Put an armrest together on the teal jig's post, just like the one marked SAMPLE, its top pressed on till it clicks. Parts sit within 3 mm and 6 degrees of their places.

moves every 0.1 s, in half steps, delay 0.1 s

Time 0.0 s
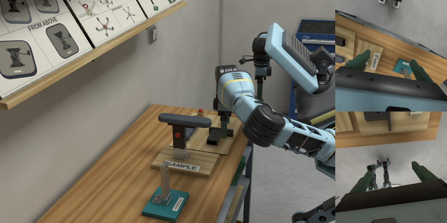C525 R596680670501600501522499598110e640646730 L548679583500600499478499403110e564637510

hold
B500499500
B501496500
B502493499
B504489499
B505485498
B506482498
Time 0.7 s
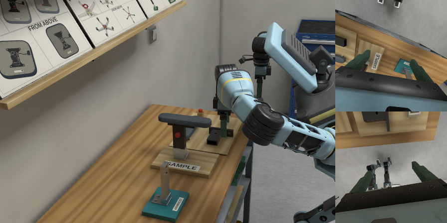C525 R596679674501600501522499598110e640646735 L548679587500600499478500403110e564637515

B506479498
B507476498
B508473497
B509470497
B510467497
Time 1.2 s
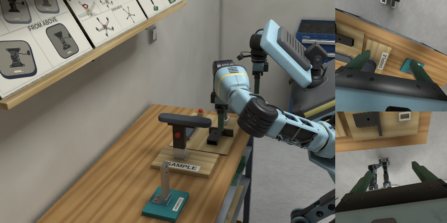C525 R596679688501600501523499597110e641646749 L547679601500600499477500403110e562637530

B510466497
B511464496
B511463496
B512462496
B512461496
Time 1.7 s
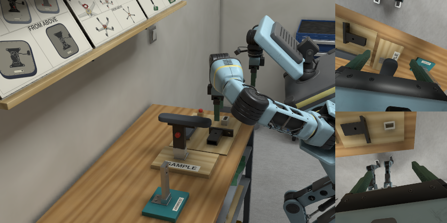C525 R596680709501600501524499597110e641646770 L545679623500600499475499403110e560637552

B512460496
B512461496
B512461496
B511462496
B511463497
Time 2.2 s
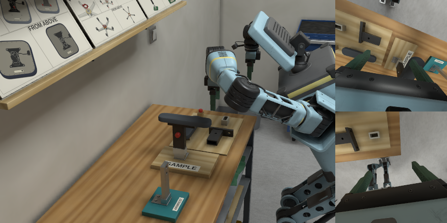C525 R596680732501600501526499597110e643646792 L544679647500600499474499403110e558637575

B511464497
B510466496
B509468496
B509470497
B509473498
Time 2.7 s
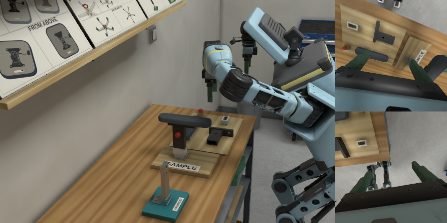C525 R597680752501600501527499596110e644646811 L544679668500600499473499404110e556637595

B508476498
B506478498
B505481498
B504485498
B504489499
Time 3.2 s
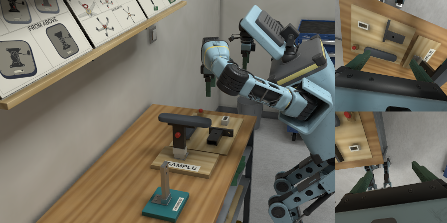C525 R597680765501600501528499596110e645646823 L544679681500600499472499404110e556637608

B503493499
hold
hold
hold
hold
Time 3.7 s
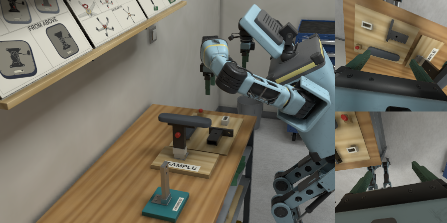C525 R597680768501600501528499596110e645646824 L543679684500600499472499404110e555637610

hold
hold
hold
hold
E510498
E534493
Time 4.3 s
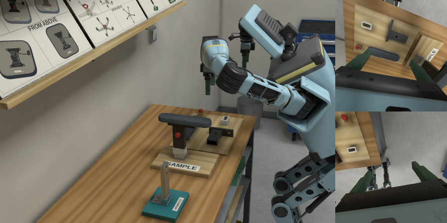C525 R597680768501600501528499596110e645646824 L543679684500600499472499404110e555637610

E568485
E599478
E618474
E619475
E601479
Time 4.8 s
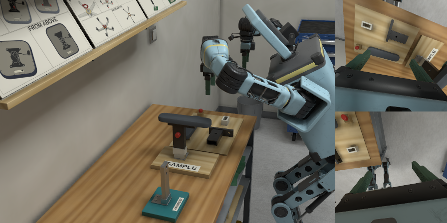C525 R597680768501600501528499596110e645646825 L543679684500600499472499404110e555637610

E568485
hold
hold
hold
hold
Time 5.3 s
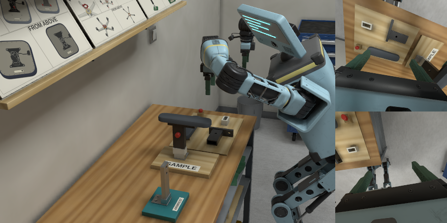C525 R597680768501600501528499596110e645646825 L543679684500600499472499404110e555637610

hold
hold
L501506507504490500473
L503512514508478497500
L502518520510470496500
L503520523513466495500
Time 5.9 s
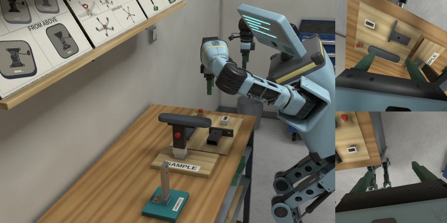C525 R597680768501600501528499596110e645646825 L544681687502600504485504401083e555639610

L505522524515466495500
L505522524515464495500
L503520523515464495500e499506491
L503520523515464495500e502502490
L505520524515464495500
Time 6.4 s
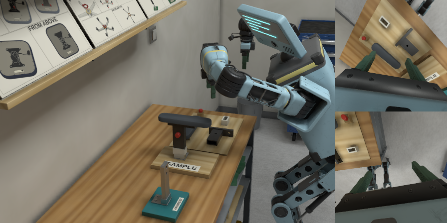C525 R597680768501600501528499596110e645646825 L545687693502598518519517403083e554641608

L505520524515464495500
L506520522515466495500
L506520522515466495500
L507520520516464494500
L507520520515464495500
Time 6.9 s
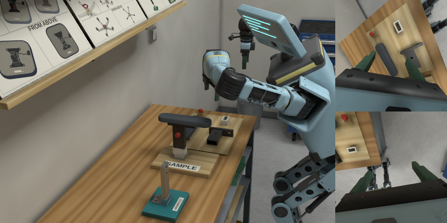C525 R597680768501600501528499596110e645646824 L546693699498595531550528418083e554643606

L507520520515464495500e503494497
L508520521513466495500e503494499
L509518519513466495500e501498498
L507520518515464495500
L508518517515464495500
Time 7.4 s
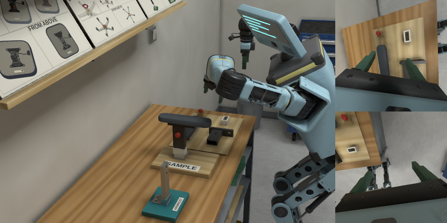C525 R597680768501600501528499596110e645646824 L548698704489590541575535443083e554643605

L510520517516464494500
L510520517516464494500
L511520515513464495500
L511520515513466495500e499492517
L511520515515464495500
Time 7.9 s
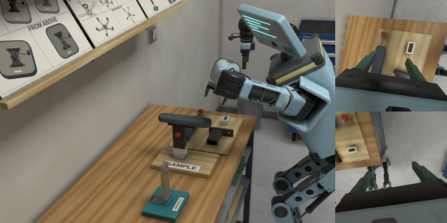C525 R597680768501600501528499596110e645646824 L551704709478585548590536476083e554642608

L512520514515464495500
L513520514513464495500
L512520514514464493500
L512520512516464494500
L513520510515464495500e490512533
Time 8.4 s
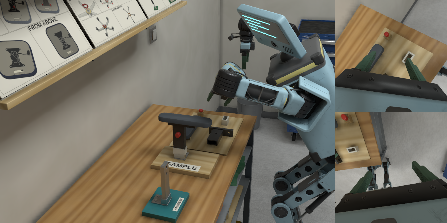C525 R597680768501600501528499596110e645646824 L554709712466580549594533512083e551645614

L514520513513464495500
L512520512513464495500
L513522510513464495500
L514522508515464495500
L516522509515464495500e492522549
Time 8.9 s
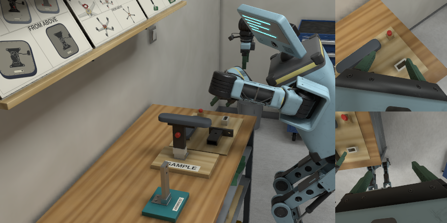C525 R597680768501600501528499596110e645646824 L557714715453575546585526546083e548651625

L514520508513464495500e496518550
L514520508513464495500e496524550
L515522506514462493500e499530554
L515522506515462495500e498530551
L515522506513464495500e499532548
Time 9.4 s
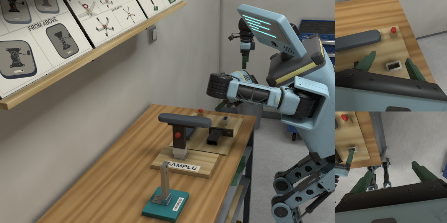C525 R597680768501600501528499596110e645646824 L561720717442572537565514575083e547658639

L516522504513464495500e501530548
L514520504513464495500
L512520503512466497500
L508518501510474496500
L504512500508482497500
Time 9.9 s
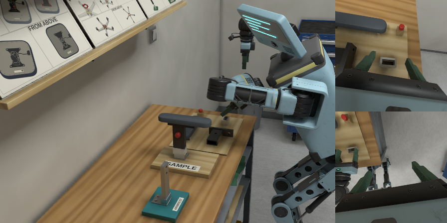C525 R597680768501600501528499596110e645646824 L564725718435571527540502592083e548666650

L503506499504490500500
hold
L500500500
hold
hold
L493516495497498501500
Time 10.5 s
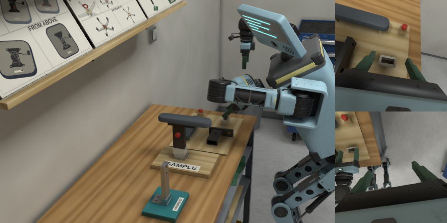C525 R597680768501600501528499596110e645646825 L564726718434570525536500593083e549667651

L490534493
L492540494
L495540496e502516505
L498534499499500502500e501516507
L500526500e500516504
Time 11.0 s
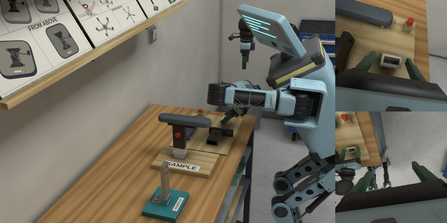C525 R597680768501600501528499596110e645646824 L562735717433570524535502594083e549672652

L503516499e502510505
hold
L500500500
L500498500500500500460
L500498500500500500460
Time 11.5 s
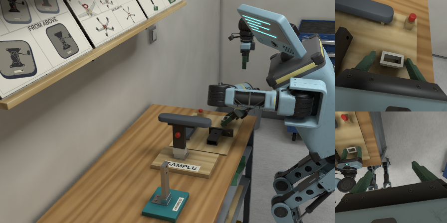C525 R597680768501600501528499596110e645646825 L563737717433570524535502594079e549674652

L500500500500500500460
L500500500500500500460
L500500500500500500490
L500500500500500500490
L500500500500500500490
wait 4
L500474500
L498448499
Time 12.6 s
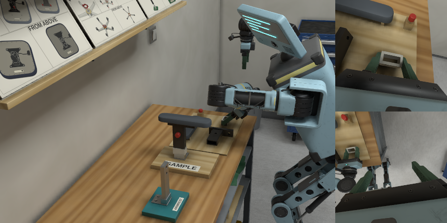C525 R597680768501600501528499596110e645646825 L563737717433570523535502594054e549672652

L493442497
L484450491
L467448480e492460453
L452440469e490450431
L440432457
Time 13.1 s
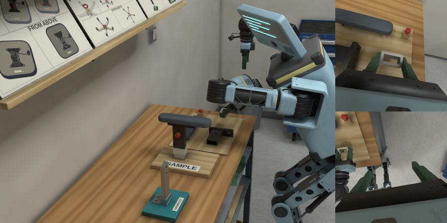C525 R597680768501600501528499596110e645646825 L558722713433570524535502594054e547662642

L436430451
L434434446
L433434443
L433438439e519472395
L434440435e525476395
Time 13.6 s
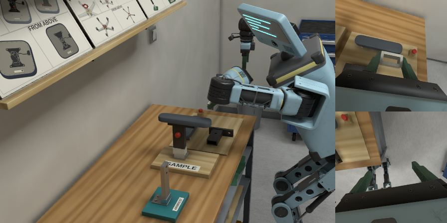C525 R597680768501600501528499596110e645646825 L541704700433570524535502594054e549653614

L435442433e529486401
L436444431e532492405
L435450427e536498411
L437452423e539504414
L440456420e541508419
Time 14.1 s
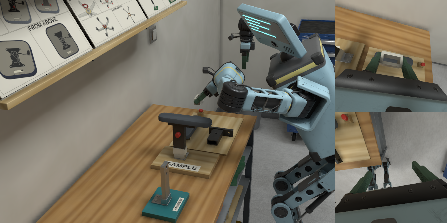C525 R597680768501600501528499596110e645646825 L524690681433571524535501594054e558651589

L442458417e541512428
L443462415e542516433
L443464413e541518439
L447468410e541518445
L450474407e541518450
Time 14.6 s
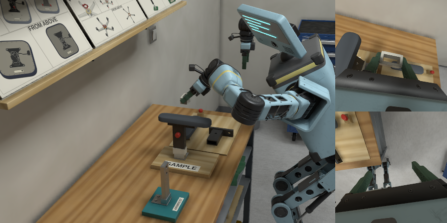C525 R597680768501600501528499596110e645646825 L509679658434571525535501593054e569655572

L452480404e541518454
L454482402e539520460
L458486400e536518465
L461490399
L463496397
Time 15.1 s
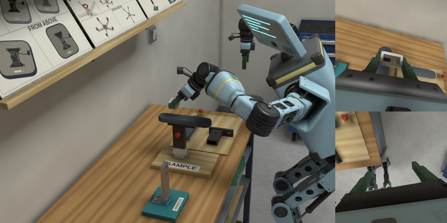C525 R597680768501600501528499596110e645646825 L497674633434571525536500593054e579660561

L468502397500498500500
L471506394
L474508393
L478516393
L482520394
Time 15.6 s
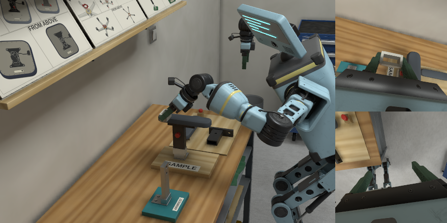C525 R597680768501600501528499596110e645646825 L489675605434571525535500594054e587666555

L488524395
L492528397
L495532398
L498532403
L501530420498498499500
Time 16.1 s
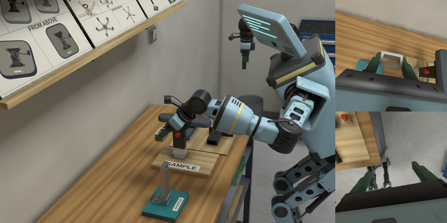C525 R597680768501600501528499596110e645646825 L486683577434570526536500593054e594670551

L503524441
L503514468
hold
L500500500
hold
hold
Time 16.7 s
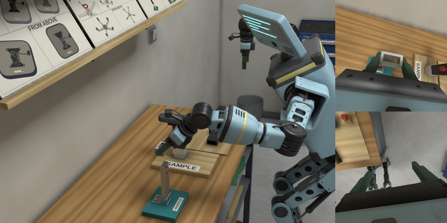C525 R597680768501600501528499596110e645646825 L487687566434571525535500594054e596671550

hold
L500500500500502500500
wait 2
L505500474
L511502448
L511510448
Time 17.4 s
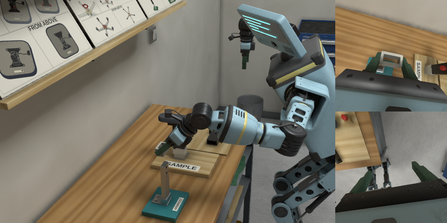C525 R597680768501600501528499596110e645646825 L487687563434571525536500593054e597672550

L509516465
L503522482
L501524494
L500526500
L502532501
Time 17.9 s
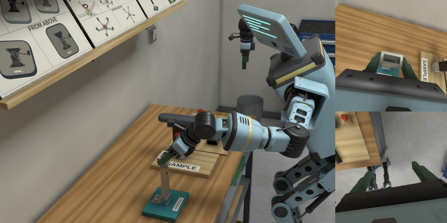C525 R597680768501600501528499596110e645646825 L489692556434571525536500593054e599673549

L500548500
L503570499
L503576497
L503578497
L503580499
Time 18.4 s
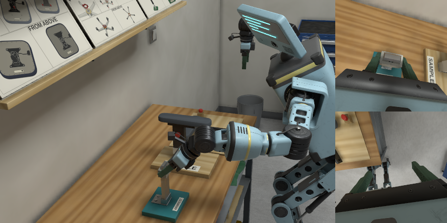C525 R597680768501600501528499596110e645646825 L488707557433570526536500593054e601674548

L504578500
L505566498
L505552498
L505540498499500497500
L505530498
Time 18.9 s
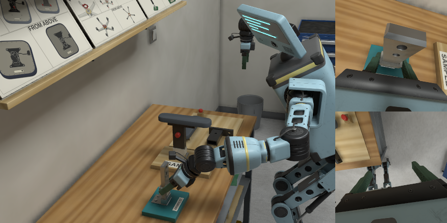C525 R597680768501600501528499596110e645646825 L488724557433570526536500593054e601675548

L505518498
hold
hold
L505504498499500497527
hold
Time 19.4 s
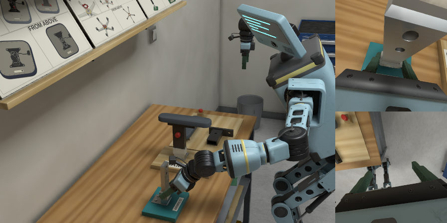C525 R597680768501600501528499596110e645646825 L488727557434570526536500593059e600676548

hold
hold
L501496498
L518478493
L537458485
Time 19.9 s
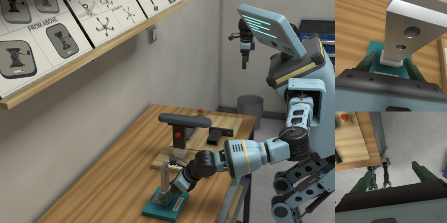C525 R597680768501600501528499596110e645646825 L490726556434571525536500593081e602675548

L542454483
L537460490498504499500
L530470502493508497500
L526472515485512494500
L532464531479516489500
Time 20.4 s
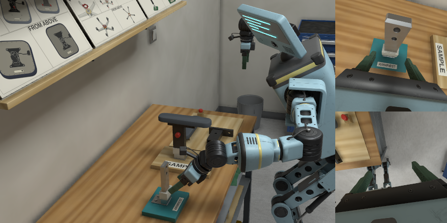C525 R597680768501600501528499596110e645646824 L500716555437574524541505591081e611674545

L541452546473520486500
L547446557472522488500
L551446563472522488500
L552448568471522486500
L552448572471522486500
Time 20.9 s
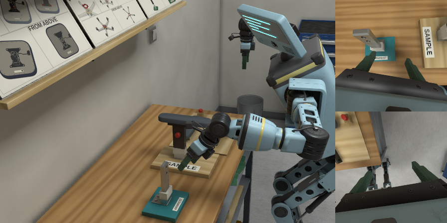C525 R597680768501600501528499596110e645646825 L513702569450585514559521578081e613673545

L550450576471522486500
L550450576471524486500
L551454578472524484500
L551456580471522486497
L548460581471522486500
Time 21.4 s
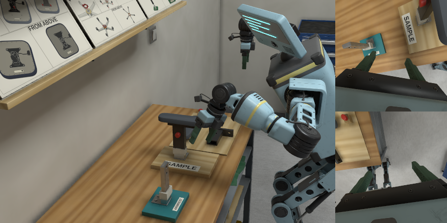C525 R597680768501600501528499596110e645646824 L527689589462593499576532557078e603671548

L544464580473522486500
L535476565479518487500e438486528
L524484545484512491500
L519490536488510493500
Re501502498 L517492536490510493500e472478519
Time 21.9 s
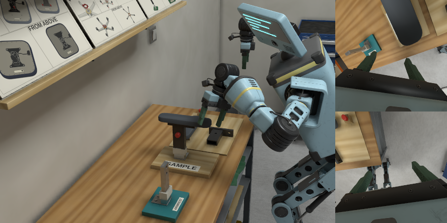C525 R597680768501600501528499596110e645646825 L535683604469594486586534539078e588668554

L517488536490510493500e482460516
L524482545486512492500e479438524
L530482556480516491500e471428533
L531486561478516491500e467426542
L533492571477518488500e459426555
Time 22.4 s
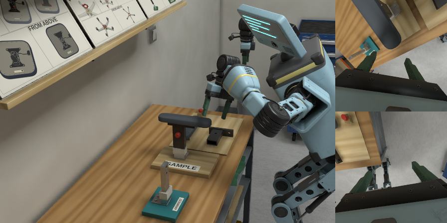C525 R597679768501600501528499596110e645646824 L542679616474593475592532523078e581653562

L535494580473522486500e452422573
L535502587471522488500e447426588
L532510588472522488500e446436601
L528520588473522486500e445452609
L523530588473522486500e446466618
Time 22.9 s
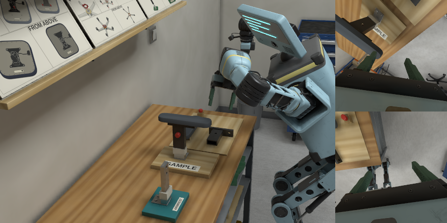C525 R597679768501600501528499596110e645646824 L550681639477587456597524497078e567635586

L518544586473522486500e449482624
L512554583475520487500e454496624
L506568579477520488500e466498622
L500578572479518489500e475504620
L493588562482516492500e485510613
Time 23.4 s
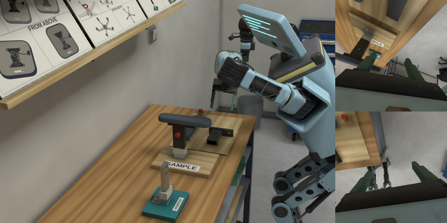C525 R597680768501600501528499596110e645646824 L552696660477577440596509475078e556633620

L487594555485514494500e487522603
L483596545487512495500e483542586
L483594536491510496500e481556566
L484582523495506496500e485552546
L486558513496504498500e490538528
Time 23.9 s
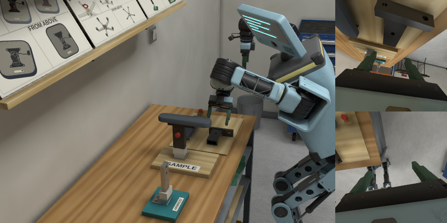C525 R597680768501600501528499596110e645646824 L548720671476571434594500466078e552644642

L493530506
L499510502
hold
hold
hold
L498518499
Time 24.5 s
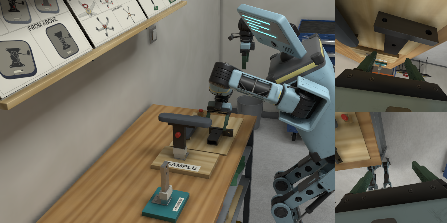C525 R597680768501600501528499596110e645646824 L547724672475571434594500465078e551647643

L496538498498502499500
L496546498
L498542499
L502536501
L502528501
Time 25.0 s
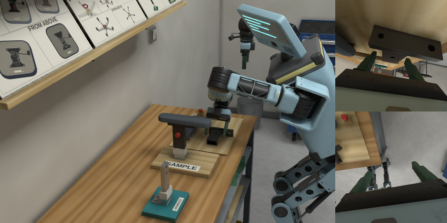C525 R597680768501600501528499596110e645646824 L547734672475570433593500464078e550654646

L500516500
hold
hold
L500500500500500500460
L500500500500500500460
L500500500500500500460
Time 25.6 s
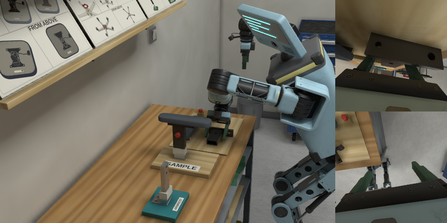C525 R597680768501600501528499596110e645646824 L547737672474570433593500464065e549655646

L500500500500500500460
L500500500500500500490
L500500500500500500490
L500500500500500500490
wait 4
L500470500
L500444500
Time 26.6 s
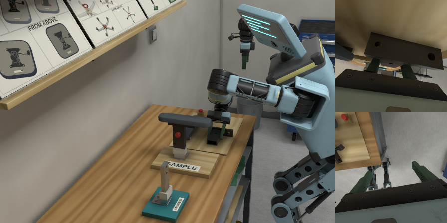C525 R597680768501600501528499596110e645646824 L547735672474570433593500464051e549654646

L500444500502498501500
L503460497506494502500
L507464490513490505500
L511462479518484508500e507458449
L516454463524480510500e510454426
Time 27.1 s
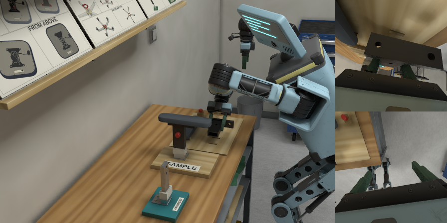C525 R597680768501600501528499596110e645646824 L548723670476575438595506471051e551645637

L518446453528478512500e514454406
L518442447529478513500
L517442444528478512500
L515442443528476512500
L514442441528476512500e538492379
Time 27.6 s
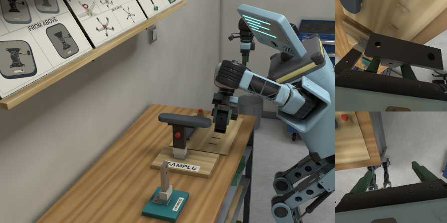C525 R597680768501600501528499596110e645646824 L553708656477586455597523495051e557634609

L511442437528478512500e541512374
L508442436527478514500e542532375
L503444436529476514500e548544381
L500446435528476512500e553556386
L496446433528478512500e558560399
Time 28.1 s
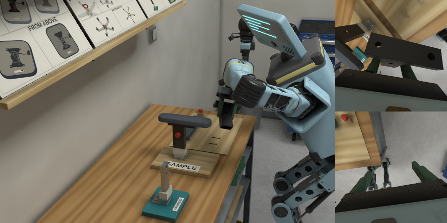C525 R597680768501600501528499596110e645646824 L555693639474593475592532522051e570643576

L494448432528478512500e562562409
L490450431527476514500e561564424
L484450430527476514500e561564433
L478454430527478514500e563558444
L476456429528478512500e564552451
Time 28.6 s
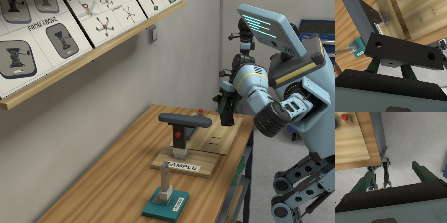C525 R597680768501600501528499596110e645646824 L552680620466594493581533549051e587660556

L470458427529478513500
L464460426529478514500
L455466427527476514500
L447470425527476514500
L437474423529478514500
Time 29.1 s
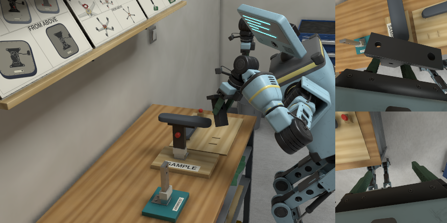C525 R597680768501600501528499596110e645646824 L541670601455589510564525572051e602670548

L431480423529478514500
L421488425527478514500
L412494430523480512500
L407504437521482511500
L403510442519484510500
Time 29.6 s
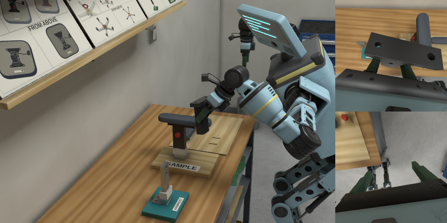C525 R597680768501600501528499596110e645646824 L520668581443579521547511587051e606673547

L401518447518486510500
L400524455516488509500
L401530462512490507500
L407532467510492507500
L428528476507494505500
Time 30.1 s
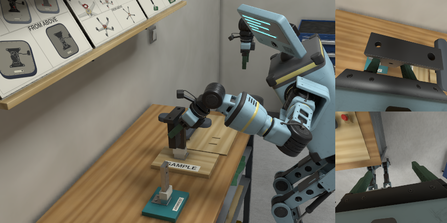C525 R597680768501600501528499596110e645646824 L494674569436572525538501593051e597670550

L451522483505494504500
L475512494
hold
L498498504
hold
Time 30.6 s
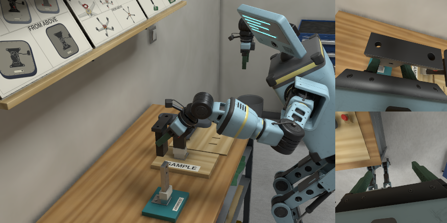C525 R597680768501600501528499596110e645646824 L488677566434571525535500594051e594670551

hold
hold
hold
L505500474500502500500
L508502449
L508510449
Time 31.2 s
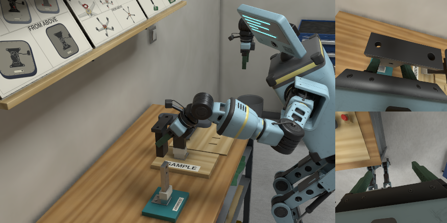C525 R597680768501600501528499596110e645646824 L488677561434571526536500593051e594670551

L504516465
L503520484
L502524494
L500528500
L500532500
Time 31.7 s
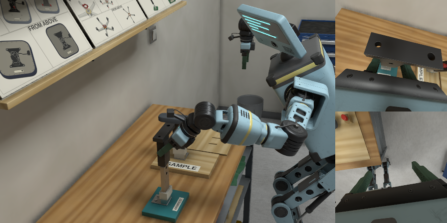C525 R597680768501600501528499596110e645646824 L489683556434571525536500593051e597671550

L502548501500502500500
L502566501
L501576498
L501576498
L500564500
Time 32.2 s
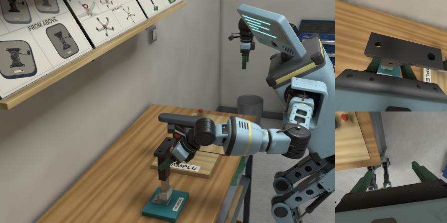C525 R597680768501600501528499596110e645646824 L489700556434571526536500593051e601673548

L502550501
L502538501
L500526500
L500514500
hold
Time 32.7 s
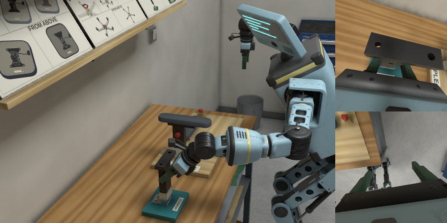C525 R597680768501600501528499596110e645646824 L489709556434570526536499593051e602674548

hold
L500504500498500499526
hold
hold
hold
hold
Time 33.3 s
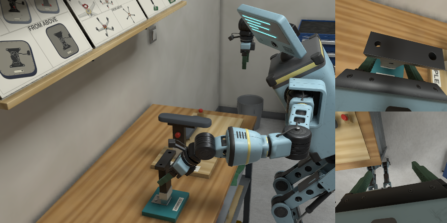C525 R597680768501600501528499596110e645646824 L489710556434571526536500593077e602674548

hold
L510488496
L529468488
L542456483
L543454486
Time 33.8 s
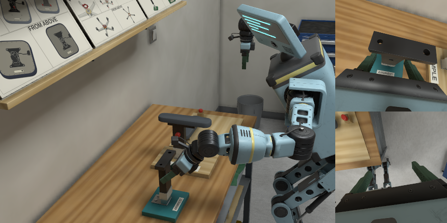C525 R597680768501600501528499596110e645646824 L494704554434571526536500593077e606674546

L539460501
L535466526501500498500
L539464551502498496500
L546458572502498494500
L552456583502498494500
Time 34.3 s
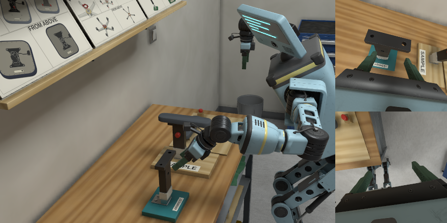C525 R597680768501600501528499596110e645646824 L505694563435572525535499594077e615673545

L552458587502498494500e517504496
L550460591502496494500
L549462595502496494500
L548464596501498492500
L547466598502498490500
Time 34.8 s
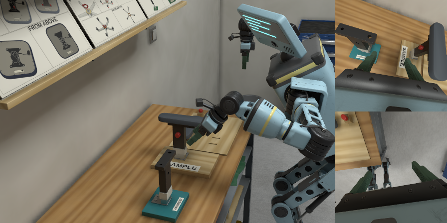C525 R597680768501600501528499596110e645646824 L519683588438575524532496595077e616673544

L546468598502496490500
L545470599502496490500
L544472601503496488500
L543476603503494488500
L542478605504494486471
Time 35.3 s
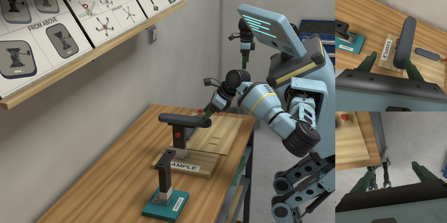C525 R597680768501600501528499596110e645646824 L531676614444580521526493596077e601670548

L541480604504494486500
L538482605504494486500e402470556
L539486608504492484500e403464565
L537488607503492484500e406456578
L535494608503492482500
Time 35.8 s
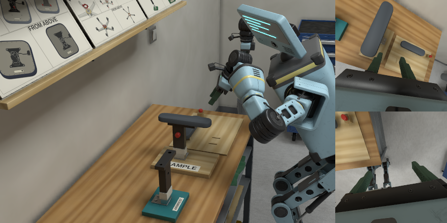C525 R597679768501600501528499596110e645646824 L541671642454586520518487598048e575662564

L532498609503490482500
L532502609504490480500
L529506610505490478500
L525510610505488478500e448474602
L520516611504488476500e458478599
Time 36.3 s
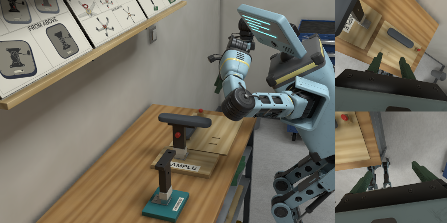C525 R597680768501600501528499596110e645646824 L549672671468593518505482598048e556653592

L519522610505486474500
L513528608505486474500
L509534606505484472500
L504542604506484470500
L498550601507482468500
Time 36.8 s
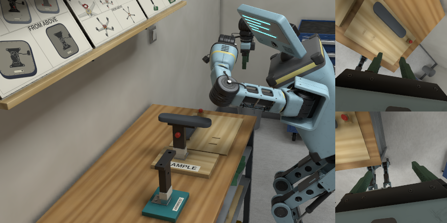C525 R597680768501600501528499596110e645646824 L552680700490598519486480597048e548653618

L490554596507482468500
L485558587507482468500
L482562579507482468500
L478568573507482468500
L472570566506482466500
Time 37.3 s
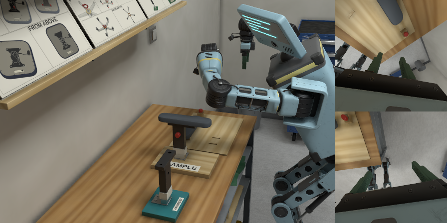C525 R597680768501600501528499596110e645646824 L549696723516596524464483592048e546666636

L469572558506480466500
L466574551507480468500
L464574543507480468500
L464572535507482468500
L467568527506482470500
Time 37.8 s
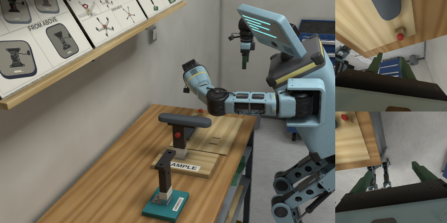C525 R597680768501600501528499596110e645646824 L540714736540585534445493583048e548681648

L472554519505484474500
L484536513504488480500
L491518505503492488500
L497508501
hold
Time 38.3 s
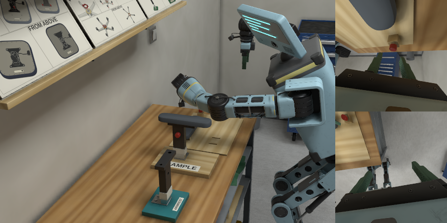C525 R597680768501600501528499596110e645646824 L536723740550577541437500577048e550687652

L500500500500500500500
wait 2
L497518497
L496534494498502499500
L495538496
L498530499
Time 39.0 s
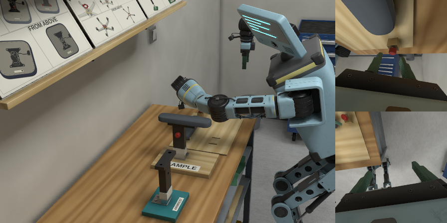C525 R597680768501600501528499596110e645646824 L535727739550577540437501578048e550690653

L500518500
hold
hold
L500500500500500500460
L500500500500500500460
L500500500500500500460
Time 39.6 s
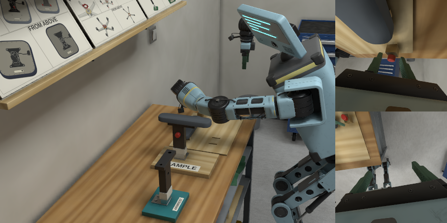C525 R597680768501600501528499596110e645646824 L535731739550577540437501578041e551691653

L500500500500500500467
hold
hold
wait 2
L500476500
L500454500
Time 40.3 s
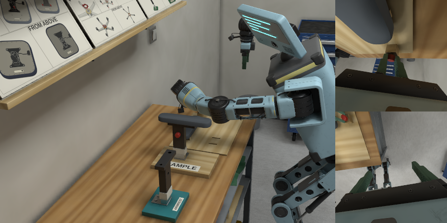C525 R597680768501600501528499596110e645646824 L535730739550577540437501578020e551690653

L498448499499502502500
L500460496498504506500
L501464487495508511500
L502462475493514517500
L505452457491518522500
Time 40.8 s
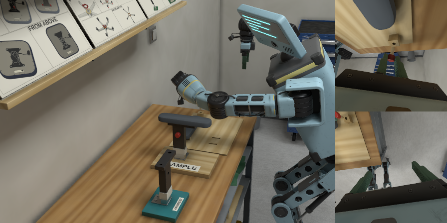C525 R597680768501600501528499596110e645646824 L535719737547581536441499581020e549682651

L509442443489520526500
L507438431488522528500
L507436427486524527500
L507438423486524527500
L505438417486522529500
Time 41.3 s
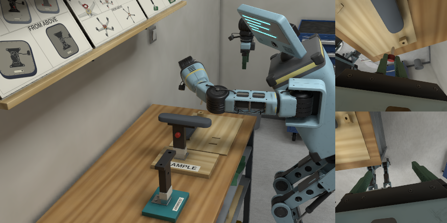C525 R597680768501600501528499596110e645646824 L537703720531593519458496591020e546669638

L503440412486522529500e500444439
L503440410486522527500e507432431
L500442407486522527500e515420428
L500444402486522529500e524422419
L499450400486524529500e531428417
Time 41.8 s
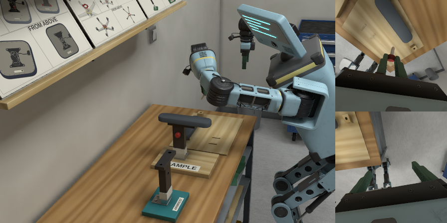C525 R597680768501600501528499596110e645646824 L538688696507600503478499598020e548651619

L498452397486524527500e533444416
L494456396487522525500e531468416
L493460395486520527500e531484416
L491464394488520528500e535494413
L490468391488520528500e540500411
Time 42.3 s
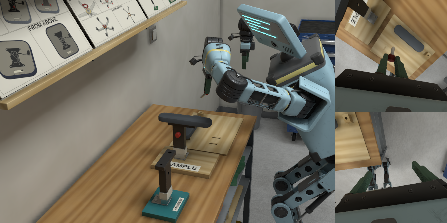C525 R597680768501600501528499596110e645646824 L537676668480598493498507600020e557643596

L489474389487520525500
L489478389487520525500
L486484390487518525500
L483490391490518524500
L481496390489516521500
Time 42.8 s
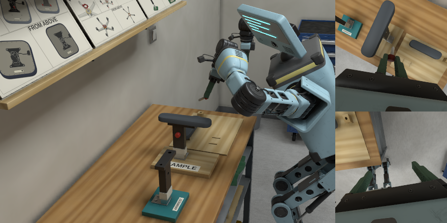C525 R597680768501600501528499596110e645646824 L534670639456589489513519597020e571650571

L482500388489516521500
L480506389489516521500
L479510391491516522500
L478516393491514520500
L477522395492514518500
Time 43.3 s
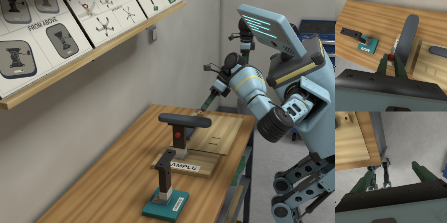C525 R597680768501600501528499596110e645646824 L529672609438578490523531592020e593666552

L475528396490512518500
L474532398491512516500e597554472
L472538401494512515500e588552481
L472542403494510515500e578546490
L471546405494510515500e572540494
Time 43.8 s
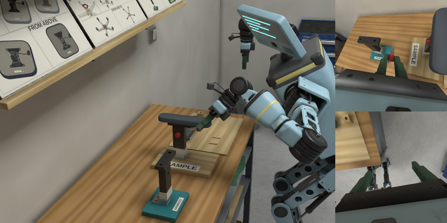C525 R597680768501600501528499596110e645646824 L522681582427568493528540587020e618680544

L469552409495510513500e562528498
L468558411493508510500e550522500
L466558416496506509500e530516502
L466562422496506509500e516514503
L465562429497506507500
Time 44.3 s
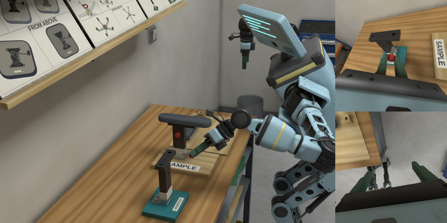C525 R597680768501600501528499596110e645646824 L513695559420559495530547583020e629686544

L470550448498506506500
L475538468498504504500
L484518487
L494506498499500502500
hold
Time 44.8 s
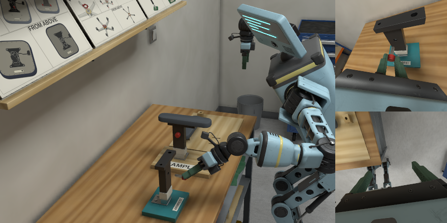C525 R597680768501600501528499596110e645646824 L507705548417556497531550581020e628686544

hold
hold
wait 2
L487500510502498501500
L477500518502496501500
L475502518
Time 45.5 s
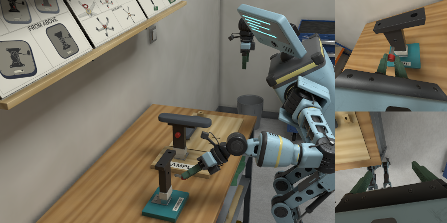C525 R597680768501600501528499596110e645646824 L505705550417555497530550581020e626685544

L478500510
L482500506
L484500506
L490500504
hold
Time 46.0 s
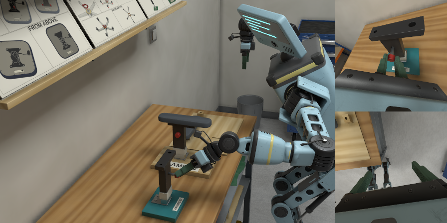C525 R597680768501600501528499596110e645646824 L500705552417555496529550582020e622683544

hold
hold
L492500503
L484500506
L479500508e480500502
L481500509
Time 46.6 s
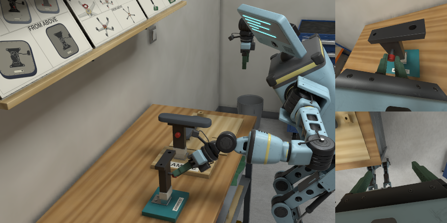C525 R597680768501600501528499596110e645646824 L498705553417555496529550582020e619683544

L481500509
L483500508
L489500506
hold
hold
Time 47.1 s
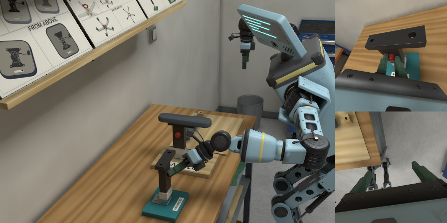C525 R597679768501600501528499596110e645646824 L495705554417556496529550582020e616682545

hold
L495500502501500503526
hold
hold
hold
hold
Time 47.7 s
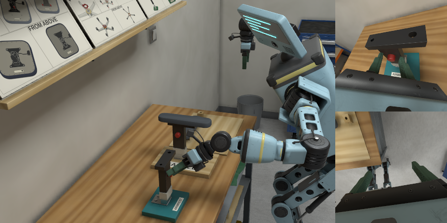C525 R597679768501600501528499596110e645646824 L495706554417555496529550582046e616682545

hold
L507498499
L528498490
L541496485501496498500
L538486492503492499500
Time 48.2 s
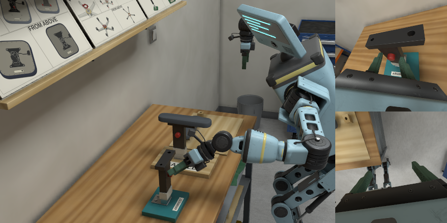C525 R597680768501600501528499596110e645646824 L498705553417555496529550582046e621683544

L531472513506488500500
L532452533509482499500e511510500
L535438550510478498500e493506501
L537430561512476498500
L535432571512474498500
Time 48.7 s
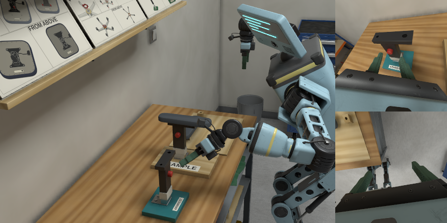C525 R597680768501600501528499596110e645646824 L508694560419557487517544588046e622685544

L533432577512474498500
L530438582512474497500
L529446586512472497500
L526452592512472497537
L525458595514472497500
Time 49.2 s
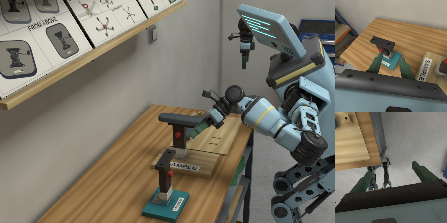C525 R597680768501600501528499596110e645646824 L517678581424560474494534594046e605675547

L523466599514470497500
L522474603514470497500
L518484601512470497500
L513494592512474497500e419434563
L511500587512476497500e442416565
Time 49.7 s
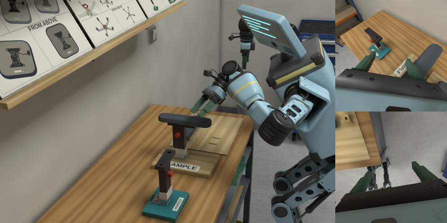C525 R597680768501600501528499596110e645646824 L522670607434565462469523592083e580659561

L512504590512474497500e449410574
L511514598512472497500e446414590
L506524603512470497500e444432600
L504530604514470497500e447448604
L503540601514472497500e451466605
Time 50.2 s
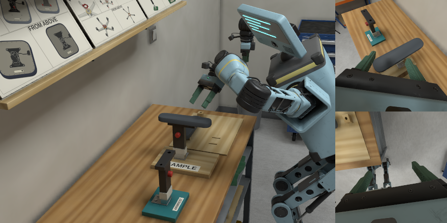C525 R597680768501600501528499596110e645646824 L525674632447571454447515583083e566639585

L500546598514472497500e453486602
L497554594514472497500e455502600
L493558593512474498500e469494600
L493562588512476498500e475500596
L492566586512476498500e478508593
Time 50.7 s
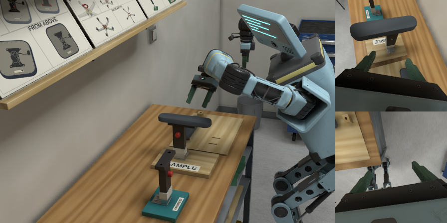C525 R597680768501600501528499596110e645646824 L524687658460577450427507568083e555637612

L490572580512476498500e482512593
L487574577512478498500e484524584
L486578574512478498500
L486580570512478498500
L485582565512478498500
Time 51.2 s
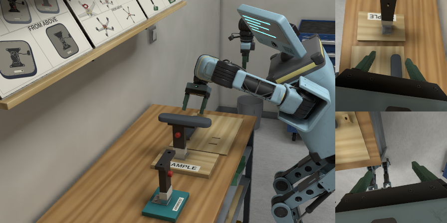C525 R597680768501600501528499596110e645646824 L520707679473582450414503551083e550645635

L486580559512480498500
L489568545509484499500
L492548529506486501500
L495526513504492500500
hold
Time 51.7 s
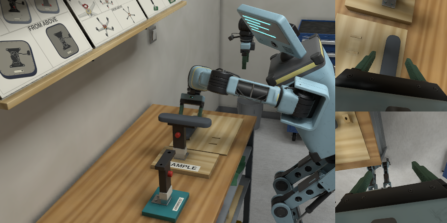C525 R597680768501600501528499596110e645646824 L517724691482586452407500536083e549657646

hold
hold
hold
L504522506
L506544511
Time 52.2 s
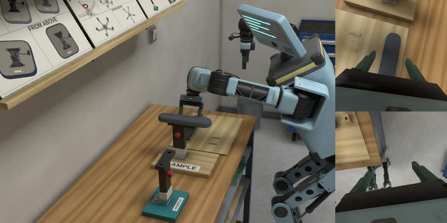C525 R597680768501600501528499596110e645646824 L517726692482587453407500536083e549658647

L505550509498500499500
L501540503
L502524501
hold
L500500500
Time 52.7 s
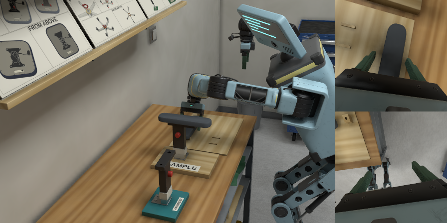C525 R597680768501600501528499596110e645646824 L518734693482586452407501536083e548663649

L500500500500500500460
L500500500500500500460
L500500500500500500460
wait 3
L500500500500500500460
L500500500500500500460
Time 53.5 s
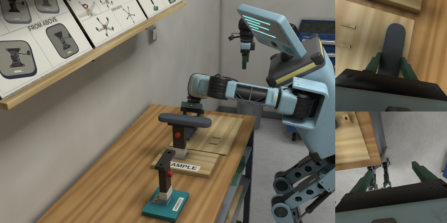C525 R597680768501600501528499596110e645646824 L518734693482586453407501536054e548663649

L500500500500500500490
L500500500500500500490
L500500500500500500490
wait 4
L500470500
L498438499
L498408495
L497396488
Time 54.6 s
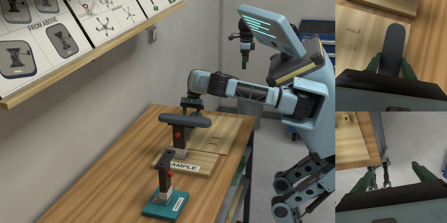C525 R597680768501600501528499596110e645646824 L518723692482586453407501536053e549657647

L493390480e513432479
L491392475e522420479
L489394465e523424471
L486398455
L483404447
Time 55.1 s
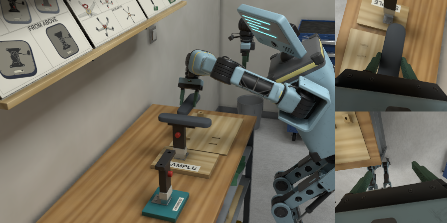C525 R597680768501600501528499596110e645646824 L516695684482586453407501536053e554639639

L480408439
L478416430
L476424423499500502500
L475432416
L473440410
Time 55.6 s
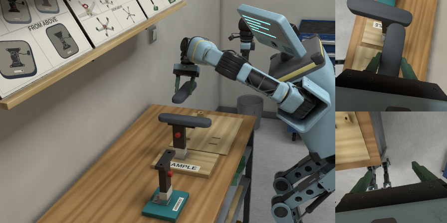C525 R597680768501600501528499596110e645646824 L510673665482586453407500536053e557630624

L471452405
L470460401
L469470398
L470478396
L469488393
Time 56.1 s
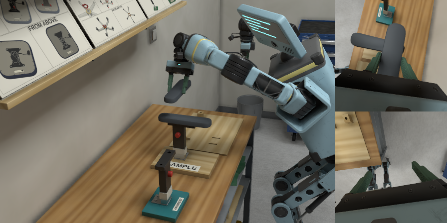C525 R597680768501600501528499596110e645646824 L502664638482587453407500536053e561629607

L469496393
L469502393
L471508394
L471514394
L471518394
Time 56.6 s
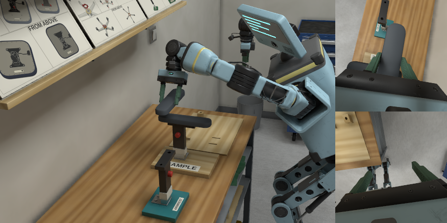C525 R597680768501600501528499596110e645646824 L494665610482587454407500536053e564635591

L472524397497500501500
L473528400
L473532400
L473536400500500500500
L475540400e502540470
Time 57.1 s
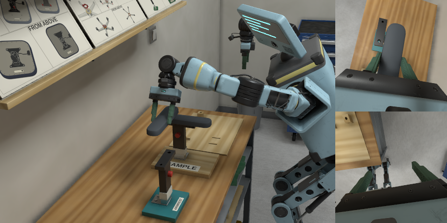C525 R597680768501600501528499596110e645646824 L487673582482587453407500536053e566643581

L479540406
L485536422
L491526444
L496512472
L499502491
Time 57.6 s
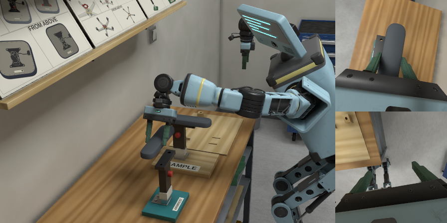C525 R597680768501600501528499596110e645646824 L483682564482587453407500536053e567649576

L500498500
hold
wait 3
L518500484501498498500
L531502468
L536506461501498498500e525522463
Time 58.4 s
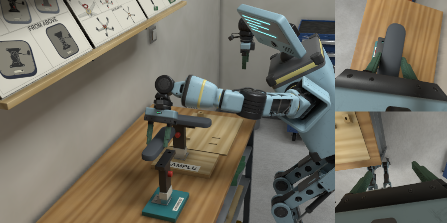C525 R597680768501600501528499596110e645646824 L486682561483587453406500535053e570650573

L529510469501498498500
L517516481
L507518494
L503520499
L500520500
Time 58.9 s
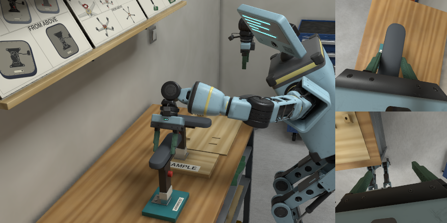C525 R597680768501600501528499596110e645646824 L490686556484587453406501534053e573655568

L500520500
L500518500
L502510501
hold
hold
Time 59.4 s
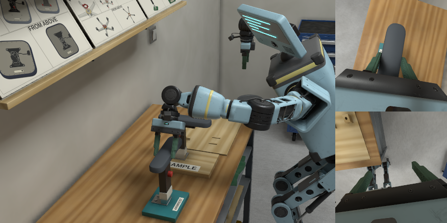C525 R597680768501600501528499596110e645646824 L490689557483587453406501535053e573656567

hold
L500510500
L500518500
L501524498
L501530498
L501530498
hold
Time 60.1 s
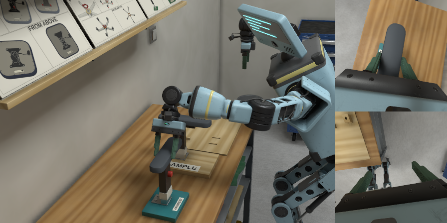C525 R597680768500600501528499596110e645646824 L491690557482586453406500535053e573656567

hold
L499520497
L499510497
L501500498
L500490500
hold
L502490501
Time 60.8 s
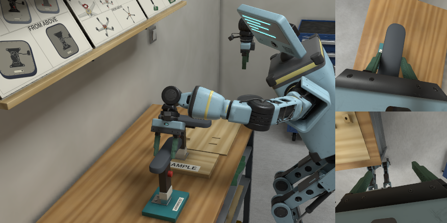C525 R597680768501600501528499596110e645646824 L490689556483587454406501535053e573656567

hold
hold
L501496503
L501502503500498500532
hold
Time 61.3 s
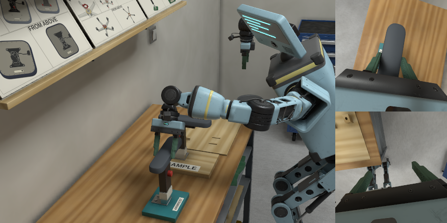C525 R597679768501600501528499596110e645646824 L490689556484587454406500534055e573656567

L502502501
hold
hold
L500502500
L500498500
L500476500
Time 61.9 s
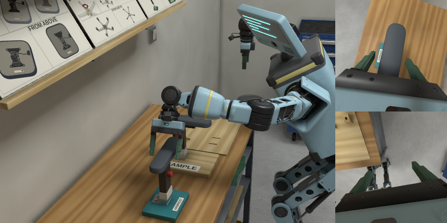C525 R597680768501600501528499596110e645646824 L490689556484587454406501534085e573656567

L500452500
L502434505
L506430511e497466516
L517432522
L525440532
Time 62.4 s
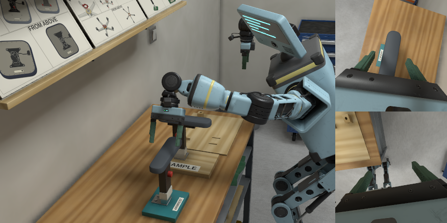C525 R597680768501600501528499596110e645646824 L492673559484587454406500534085e573649570

L533446540
L534452543
L526462535
L518476523
L509488510
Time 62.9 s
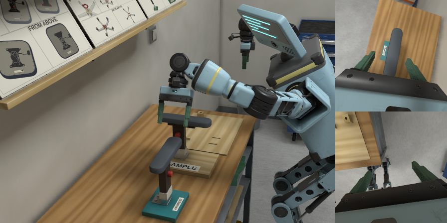C525 R597680768501600501528499596110e645646824 L500662568484587454406501534085e575645570

L503496503
hold
hold
hold
hold
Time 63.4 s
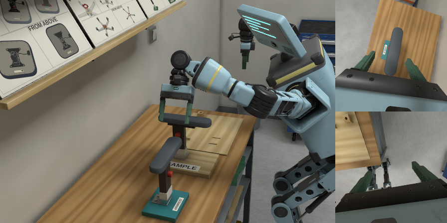C525 R597680768501600501528499596110e645646824 L500661569484587454406501534085e575645570

hold
hold
hold
hold
hold
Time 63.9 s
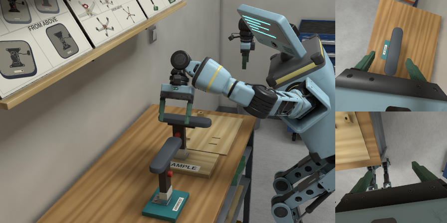C525 R597680768501600501528499596110e645646824 L500662569484587454406501534085e575645570

done
